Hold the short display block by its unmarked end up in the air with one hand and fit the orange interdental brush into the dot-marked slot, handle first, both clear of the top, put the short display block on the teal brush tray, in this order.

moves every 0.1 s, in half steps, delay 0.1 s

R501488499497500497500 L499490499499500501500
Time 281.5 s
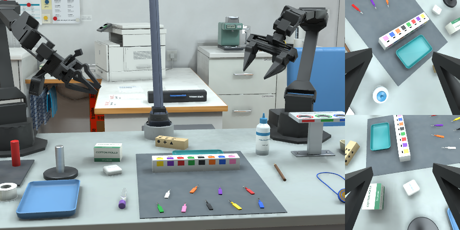C512 R452554566578563502499505400066 L558546595444569453420471553066

R506488500494496498500 L493494499493510496500
R513486501489488498500 L483500498485526487500
R521486500483478498500 L472508499474548475500
R528484501477468499500 L462512501465568464500
R533484502473464497500 L458512503458582460500
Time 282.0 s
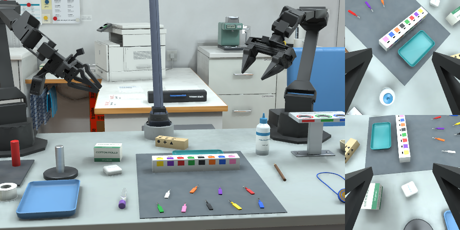C512 R454554566577563505508498400066 L555548595444571457431487571066

R536484502470460498500 L456514504454588459500
R537484503470460498500 L456514507451590459500
R537484503470458498500 L455514508451592462500
R537486503470460498500 L455514508450594463500
R536486505469460496500 L454514507450594466500
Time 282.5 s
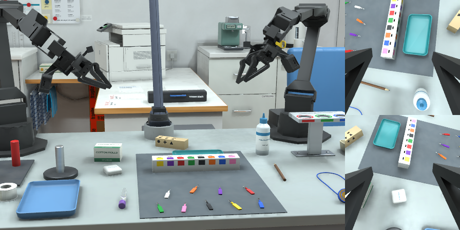C512 R460553567575565513534479408066 L548553597442576469488529595066

R536486505470460495500 L454516507449596471500
R534486506470458495500 L454518510450596472500
R536488508470458495500 L454518513450596475500
R536488508470458495500 L454518513449596476500
R536490508471458493500 L453518514449598479500
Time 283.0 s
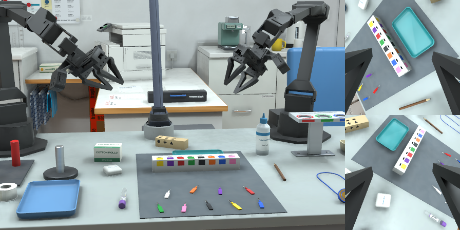C512 R466552568572567520556462427066 L540559599442580481553554565066

R537490509471458493500 L453520514449598482500
R537490509471458493500 L453522514451600483500
R536490511470458492500 L454522516451600486500
R536490511471458490500 L456524517451600489500
R536490511471458490500 L454526518451600492500
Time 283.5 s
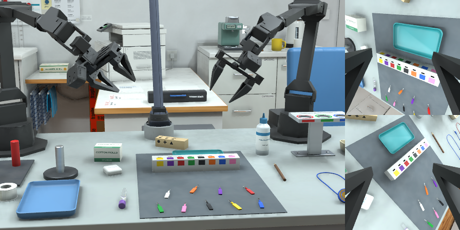C512 R472552570568569527571448454066 L533565603444583493583556496066

R535492512474458490500 L455526521451602494500
R535492512474458490500 L453528523453602496500
R533494514472458489500 L452530521453602499500
R533496514472458489500 L452532521453602501500
R533496514472458489500 L450534523454602504500
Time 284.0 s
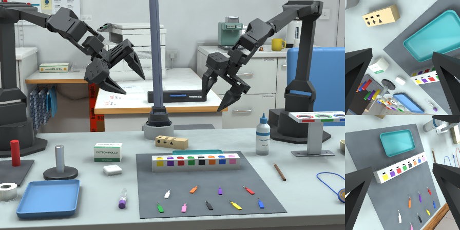C512 R478553572563570533577438485066 L525573607447585505556539427066

R533496514474456487500 L449538527455602506500
R534494516475456489500 L448542529455602508500
R532496518475456489500 L447548533457602510500
R531496517477460487500 L451556534461596511500
R529496515478464489500 L457566537467588511500
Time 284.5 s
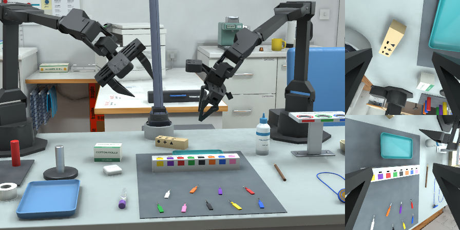C512 R483554575557572539573434517066 L517583614452586516491513401066

R525494511482470490500 L465566533474568509500
R520492510485476492500 L472560526483546507500
R513490506490482494500 L480544517490526505500
R509490505 L488528511
hold
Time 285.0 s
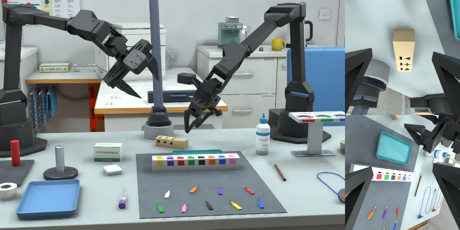C512 R486555577554574541566433533066 L512594618454586521459500409066

hold
L497502503500500500494
L488514505499496501500
L476528509499492501500
L467544511500488503500
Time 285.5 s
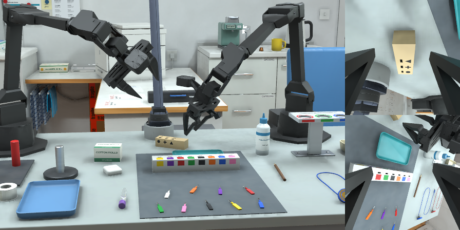C512 R486555577554574541566433534066 L511596619454586520459500409060

L462552512500486503500
L464552514500488503500
L468544512497490503490
L471530509497492503500
L475518504498494506500
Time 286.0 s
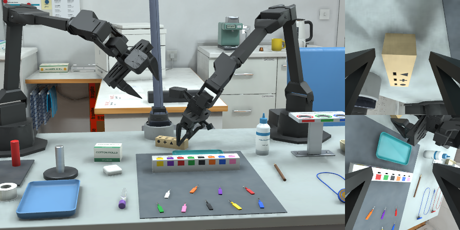C512 R486555577554574541566433534066 L504605620451586516466498406051

L480508501499496504500
hold
L490496499
L491492498499498501460
L491492498499498501460
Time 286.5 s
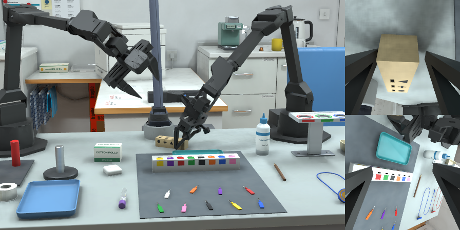C512 R486555577554574541566433534066 L503607621451586515467498405044

L491492498497500503460
L491490498499500504465
hold
hold
L493492496
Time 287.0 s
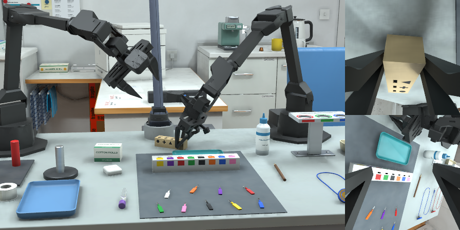C512 R486555577554574541566433534066 L503607621451586515468498405032

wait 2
L491466486498502506500
L489440477498508506500
L489420464496526504500
L493406456495544503500
L502406459492566501500
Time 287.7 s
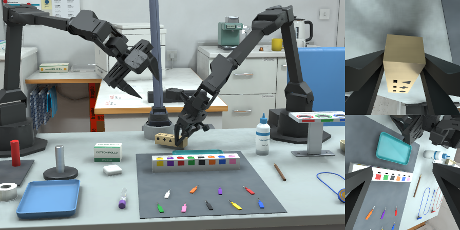C512 R486555577554574541566433534066 L503602618454586521457499410032

L511418467490578499500
L520440478491586498500
L523464489493590496500
L527484500497592497500
L525500511501592499500
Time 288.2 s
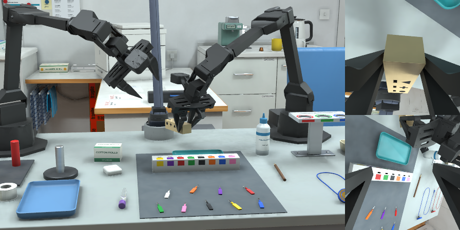C512 R486555577554574541566433534066 L507592615473588538415497448032

L523522526504590501500
L521540537509584502500
L516552549509566502500
L512556550509544502500
L505548542504524501500
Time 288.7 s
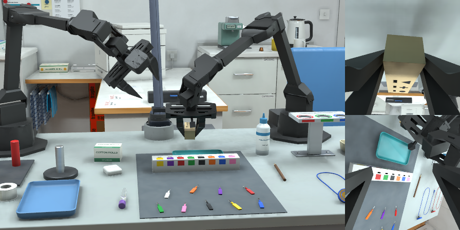C512 R486555577554574541566433534066 L512601622496586551400498497032

L506540535
L502526525
L501516517501502501518
hold
L499502507
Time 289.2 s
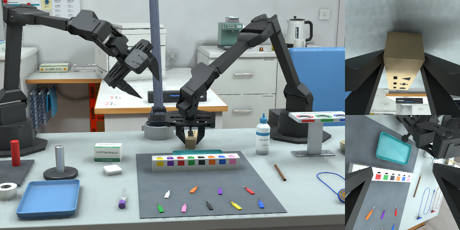C512 R486555577554574541566433534066 L513607626499586552400498502043

hold
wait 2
L494460492499500504500
L490424478496498507500
L495384458495494509500
L499354438492488512490
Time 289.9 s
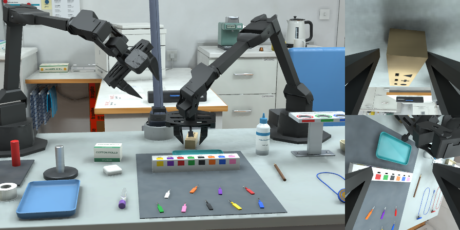C512 R486555577554574541566433534066 L513605626501585553400500501050

L514350421491480513500
R504490501497496495500 L528362408492474512500
R515492508490480491500 L543382397494470510500
R526496515481462486500 L554398388492466509500
R541502526469438481500 L565414384492462509500
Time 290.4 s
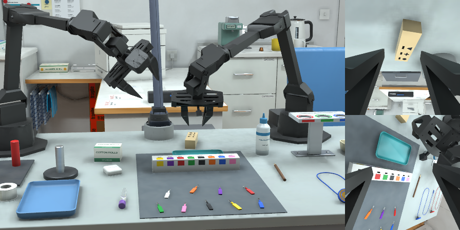C512 R487555577553574542563433538066 L518586611492585552401498487040

R550508537462422474500 L575428382491460508500
R557514545457410470500 L585444389492458506500
R558520552457404467500 L590456395493458505500
R557522553460402467500 L587462408495460506500
R556526555461402466500 L579466423493464507500
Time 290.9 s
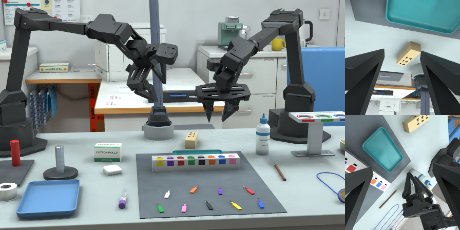C512 R496559584541577548519441579066 L533581590479586547408498462040

R553528558464400465500 L565466442493472507500
R549532562467400462500 L551468457492478506500
R547534568469400462500 L532470473
R545538570472400462500
R543544573474398463500 L507470495493496505500
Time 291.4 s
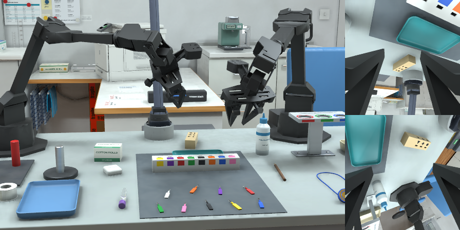C512 R505567595525582552451464579066 L544580580471585543415498448040

R540552573477398463500 L501470499
R536560577479396463500
R530570580481400464500
R522576578485412468500
R516576570490428475500
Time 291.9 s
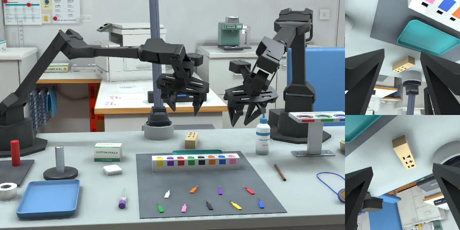C512 R512581609508585551405491530066 L545580580471585543415498447040

R510566555493450483500
R505552539496470489500
R503532524
R501516514498494496500
hold
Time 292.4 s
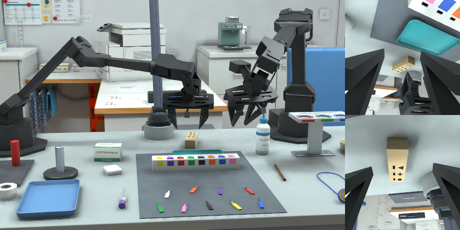C512 R513593618502587550400500502066 L545580580471585543415498447040

hold
R504508511501504499490
R508524518503508500500
R511540526503512500500
R513550530504514501500
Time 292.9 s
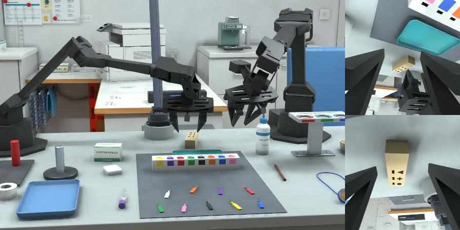C512 R513596619502587550400500504056 L545580580471585543415498447040

R513552530504514501500
R511546526501514501500
R510536522
R508524518501508499500
R505512512
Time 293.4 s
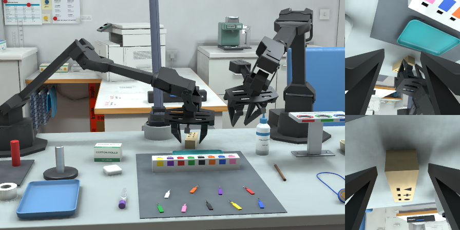C512 R515606623505586550401498513056 L545580580471585543415498447040

hold
hold
R503494505501502499460
R503494505501502499460
R503494505501500499460
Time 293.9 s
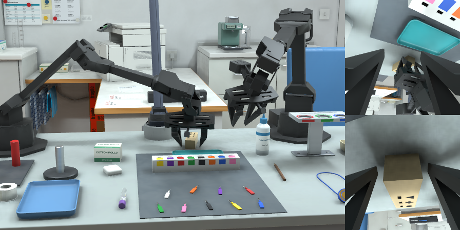C512 R515608624506586550401498514046 L545580580471585543415498447040

R503492505501500499460
R503492505501500499467
hold
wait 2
R508462499500500494500 L492480485494486495500
R512430495499502492500 L487492470495472485500
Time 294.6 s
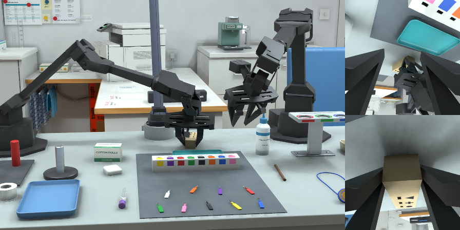C512 R515608624506586550401498514031 L545580580471585543415498447040

R513396488498504490500 L479504452495454472500
R514368481496508486500 L471518439496442465500
R508354475498512485500 L466522435496432462500
R503348473498516485500 L463520433495428463500
R497356470496520486500 L462514431492424466500
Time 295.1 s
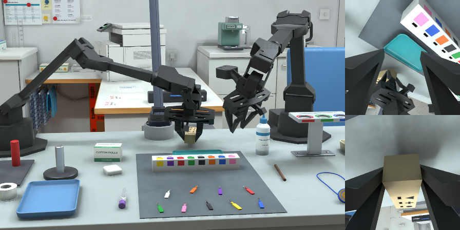C512 R515600622507586550402497518031 L541584572476591534441514421040

R489366467498522487500 L460512430490424469500
R485374463498524487500 L458510430487422472500
R479378460498528487500 L456508432486422474500
R475382456495530488500 L455508433485420478500
R469384454495534488500 L454508435483420483500
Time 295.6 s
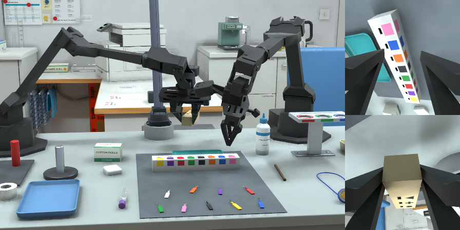C512 R512586616514587548406497533031 L535588560484597519494518402040

R465390453496534486500 L452506436482420487500
R459394453496536486500 L451504435482420490500
R456402453498538487500 L449504436481418494500
R452406455498538487500 L448504438480418496500
R446414455498540487500 L448506438479418500500
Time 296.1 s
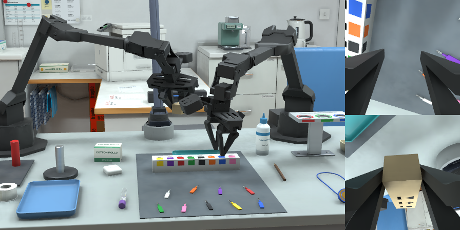C512 R505575607525587542416498554031 L527592548489599502550507414040

R443420455498540487500 L447506439478420504500
R445426459498538487500 L450506445478428507500
R448432465496534489500 L453506450481436510500
R456440471496528489500 L461508460484450509500
R463446481496520489500 L467508468486464509500
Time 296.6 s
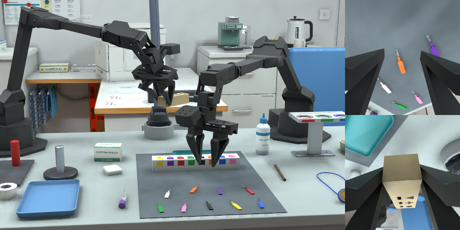C512 R495569600535587535432498573031 L518596539491599485587500450040

R475452489496514489500 L477502477489480506500
hold
hold
L491482492495498503500
hold
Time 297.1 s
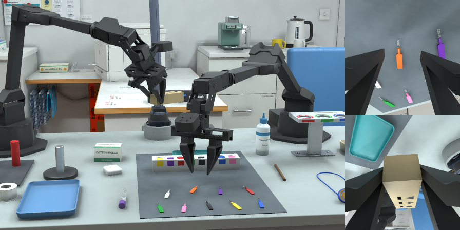C512 R492568598538587532437499578031 L516600536492598481592500461040

hold
L488492484493496505486
L483502474489492506500
L478512467488488508500
L475514465486488509500
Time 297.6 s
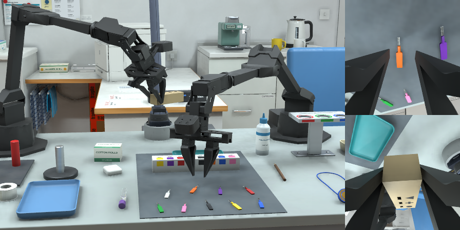C512 R491568598538587532437499578031 L515602534491597479594501465026

L478512467488490508500
L480508471489492506500
L486510482
L490510491495498503500
L493504496
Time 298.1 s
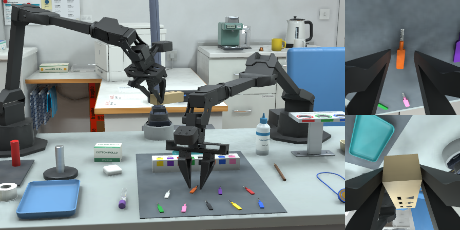C512 R491568598538587532437499578031 L512607530490596474595502470025

hold
hold
L496502499499500501497
hold
hold
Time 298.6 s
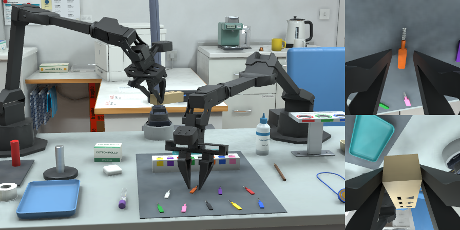C512 R491568598538587532437499578031 L512607530489596474595502469022

L500502497499498501497
hold
L501502496500498500497
hold
L505502494499498499497
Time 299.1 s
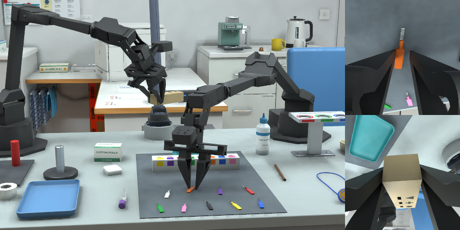C512 R491568598538587532437499578031 L511607531489596474595503470016

hold
L504502496500500500497
hold
L505502497500500500497
hold
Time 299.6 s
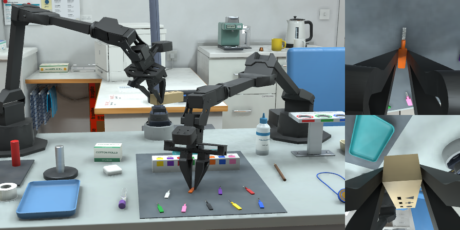C512 R491568598538587532437499578031 L511607530489596473595503470009

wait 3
R497460497 L500466497497498503500
R497462497 L497428500499496507500
R499470499499500492500 L498390514505490512500
R500480500500500494500 L498354530513482522500
R501486501501500496500 L495338557526474528500
R501492501 L491330580536468535500
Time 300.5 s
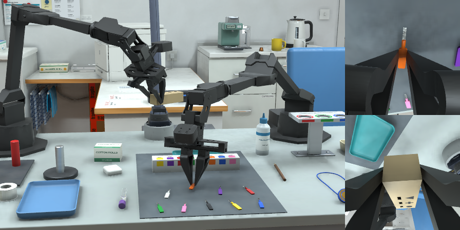C512 R491568597538587532437499578031 L512603535488598482597507476008

R501494501 L489344603549466535500
L487360617557466535500
R500494500501500499500 L488368623562466533500
L488368625563468532500
R499494501503500500500 L489366627565470529500
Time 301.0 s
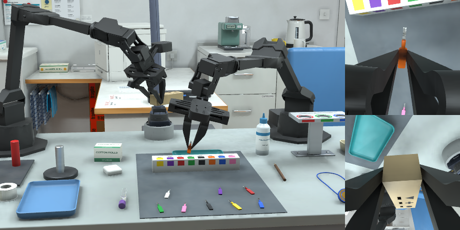C512 R491568598538587532437499577031 L510585555471595515596528507008

R500494500 L491364628567474527500
R500494500 L492362627568476526500
L493360625569478524500
L496360622569480521500
R501494499 L497360618571484520500
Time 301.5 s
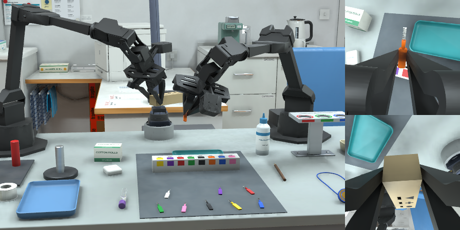C512 R491568598537587533437498577031 L507568578455573550588527539008

L501362616571488520500
L504366613571490520500
R501494501503500497500 L506380604565492517500
L503400593558492516500
L499428579542494513500
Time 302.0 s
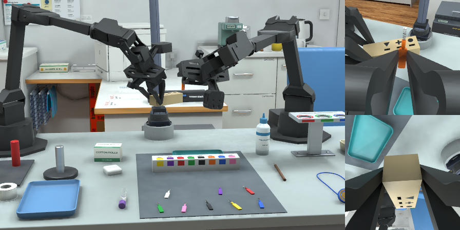C512 R491568598537587533437498577031 L507551598444538574582509557008

L495452565528496511500
L496466547
L498472533503498508500
L501470523
hold
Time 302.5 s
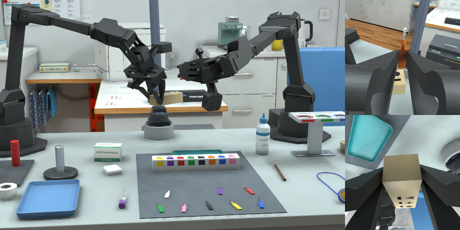C512 R491568598538586534436498577031 L506549607442522578580499560008

hold
hold
L499476510496496504500
L494488510497492503500
L491494510499490501500
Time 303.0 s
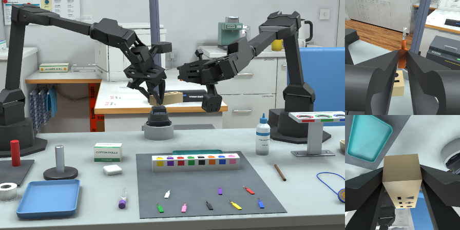C512 R491568598538586534436497577031 L505550608441521578579498561008

L491496510497490500500
L493500507499492501500
L493506505499496501500
L495508503500498503500
L493510502501500501500
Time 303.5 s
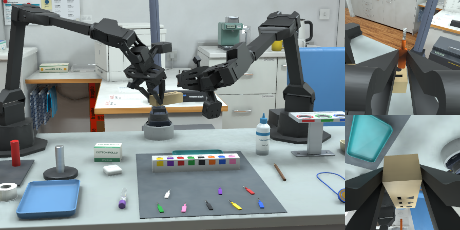C512 R491569598537586534436497577031 L504555608438522575576496564008

L494510500
hold
hold
hold
hold
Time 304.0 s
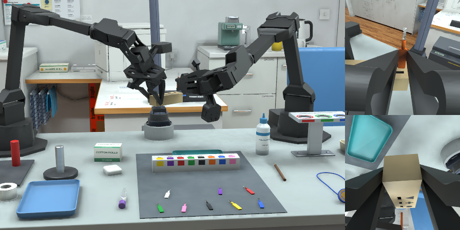C512 R491569598537586534437497577031 L503557608438522576577494564008

L496498502
L494502500
L494502500
L496502499
L497502500
L499504501499500501500
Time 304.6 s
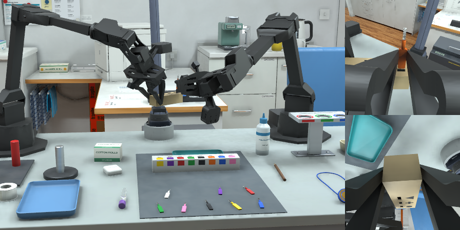C512 R491569598537586534437497577031 L503558608438521576577494564008

L499506501
L499508501
L499506501
hold
hold
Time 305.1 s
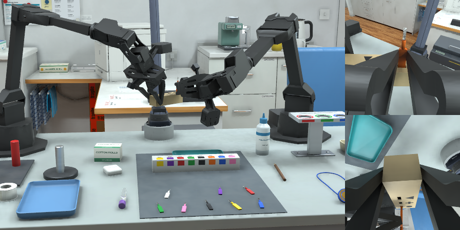C512 R491569598537586534437497577031 L503560608438522576577494564008

hold
L499504501
L500508503
L499512504
L499512504
L497510503
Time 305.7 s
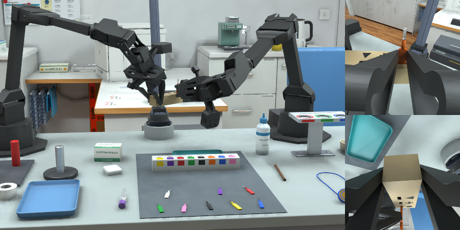C512 R491569598537586534437497577031 L503562608438522576577495564008

hold
hold
hold
hold
L499498504500500500518
hold
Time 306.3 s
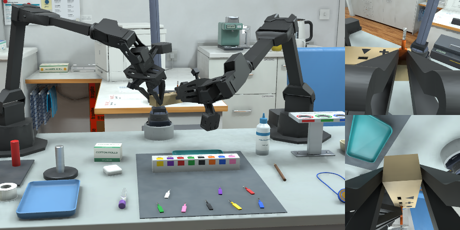C512 R491569598537586534436497577031 L503563608438522576576494564009

hold
L499496501
L499494501499500501500
hold
L501480499497500503500
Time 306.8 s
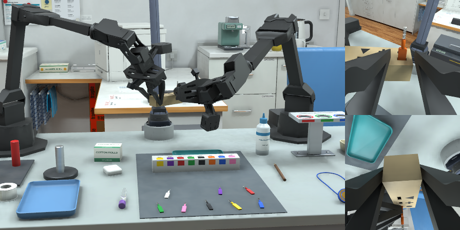C512 R491569598537586534436497577031 L503563608438522576576494564026

L508456494495500506500
L520430483492500506500
L538406469491500508500
L563390457
L590388449
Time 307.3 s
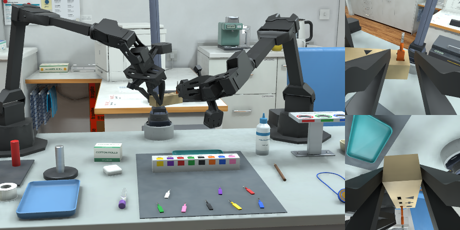C512 R491569598537586534437497577031 L507557604439522576577493564026

R515496498500506497500 L615400452
R539502492498514496500 L632418465
R567520487497528495500 L642434484492500506500
R591540482497540495500 L648448505
R599566481497550495500 L637458523
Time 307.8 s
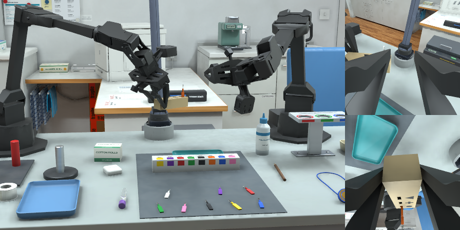C512 R497573596541587529446497584031 L530548597438521576577495564026

R594588484498556496500 L615464530
R579598487498556496500 L583470530493500502500
R559594491498554496500
R538584493497546497500 L525478517
R520568496499536499500 L512478513
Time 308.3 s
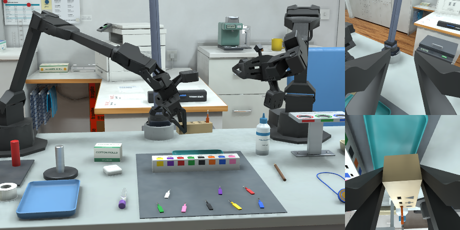C512 R511592593548587512481497598031 L545546600438522576577495564026

R511546496497524497500
R507524498
hold
R504496501500502497500
R503492503500502497500
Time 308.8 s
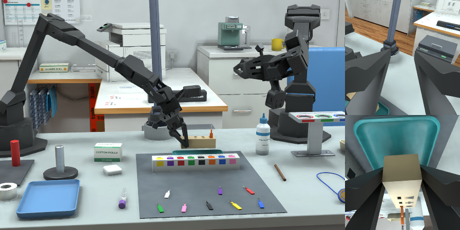C512 R512599593549587506492498600031 L545546600438522576577495564026

hold
hold
R504508498500502497500
R507524495
R507536493501504496500
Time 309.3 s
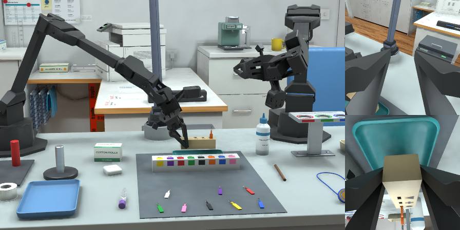C512 R512601593549587505493498600031 L545546600438522576577495564026

R505538488
R503530487498506496500
R504520490
R504508493
hold
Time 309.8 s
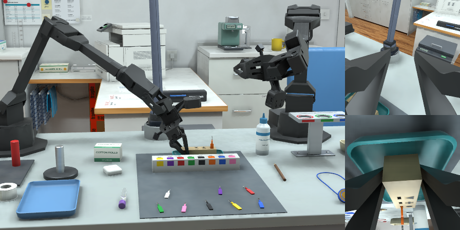C512 R513607591551586504495498600031 L545546600438522576577495564026

hold
hold
R501502499500500500515
hold
hold
hold
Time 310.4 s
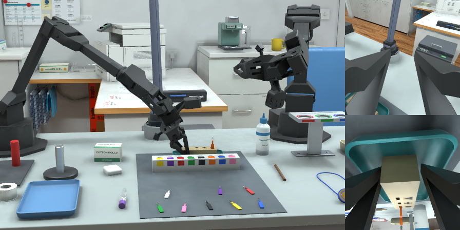C512 R513607592551586504495498600046 L545546600438522576577494564026

R497484492
R492454491498502496500
R484418491
R475378492498502493500
R471348493
R470340495
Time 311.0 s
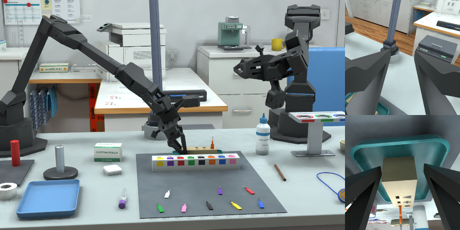C512 R510602592549587505495498600046 L545546600438522576577494564026

R473356495496500489500
R483378493496500489500
R493400493495500488500
hold
hold
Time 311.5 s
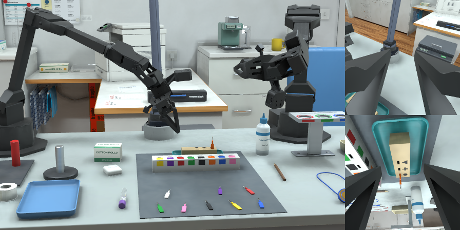C512 R505586591550587504494498600046 L545546600438522576577494564026

hold
hold
hold
hold
hold
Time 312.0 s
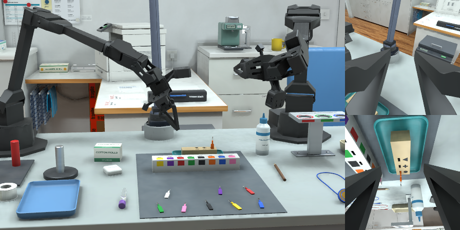C512 R505585591550586504494499600046 L545546600438522576577494564026

hold
hold
hold
hold
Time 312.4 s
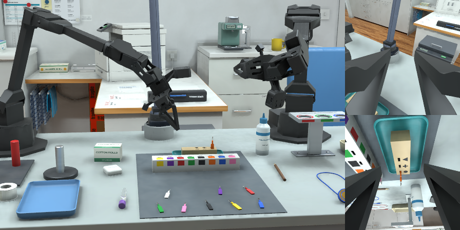C512 R505585591550586504494499600046 L545546600438522576577494564026

hold
hold
hold
hold
hold
hold
hold
hold
hold
hold
hold
hold
hold
hold
hold
hold
hold
hold
hold
hold
hold
hold
hold
hold
hold
hold
hold
R505448497
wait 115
done
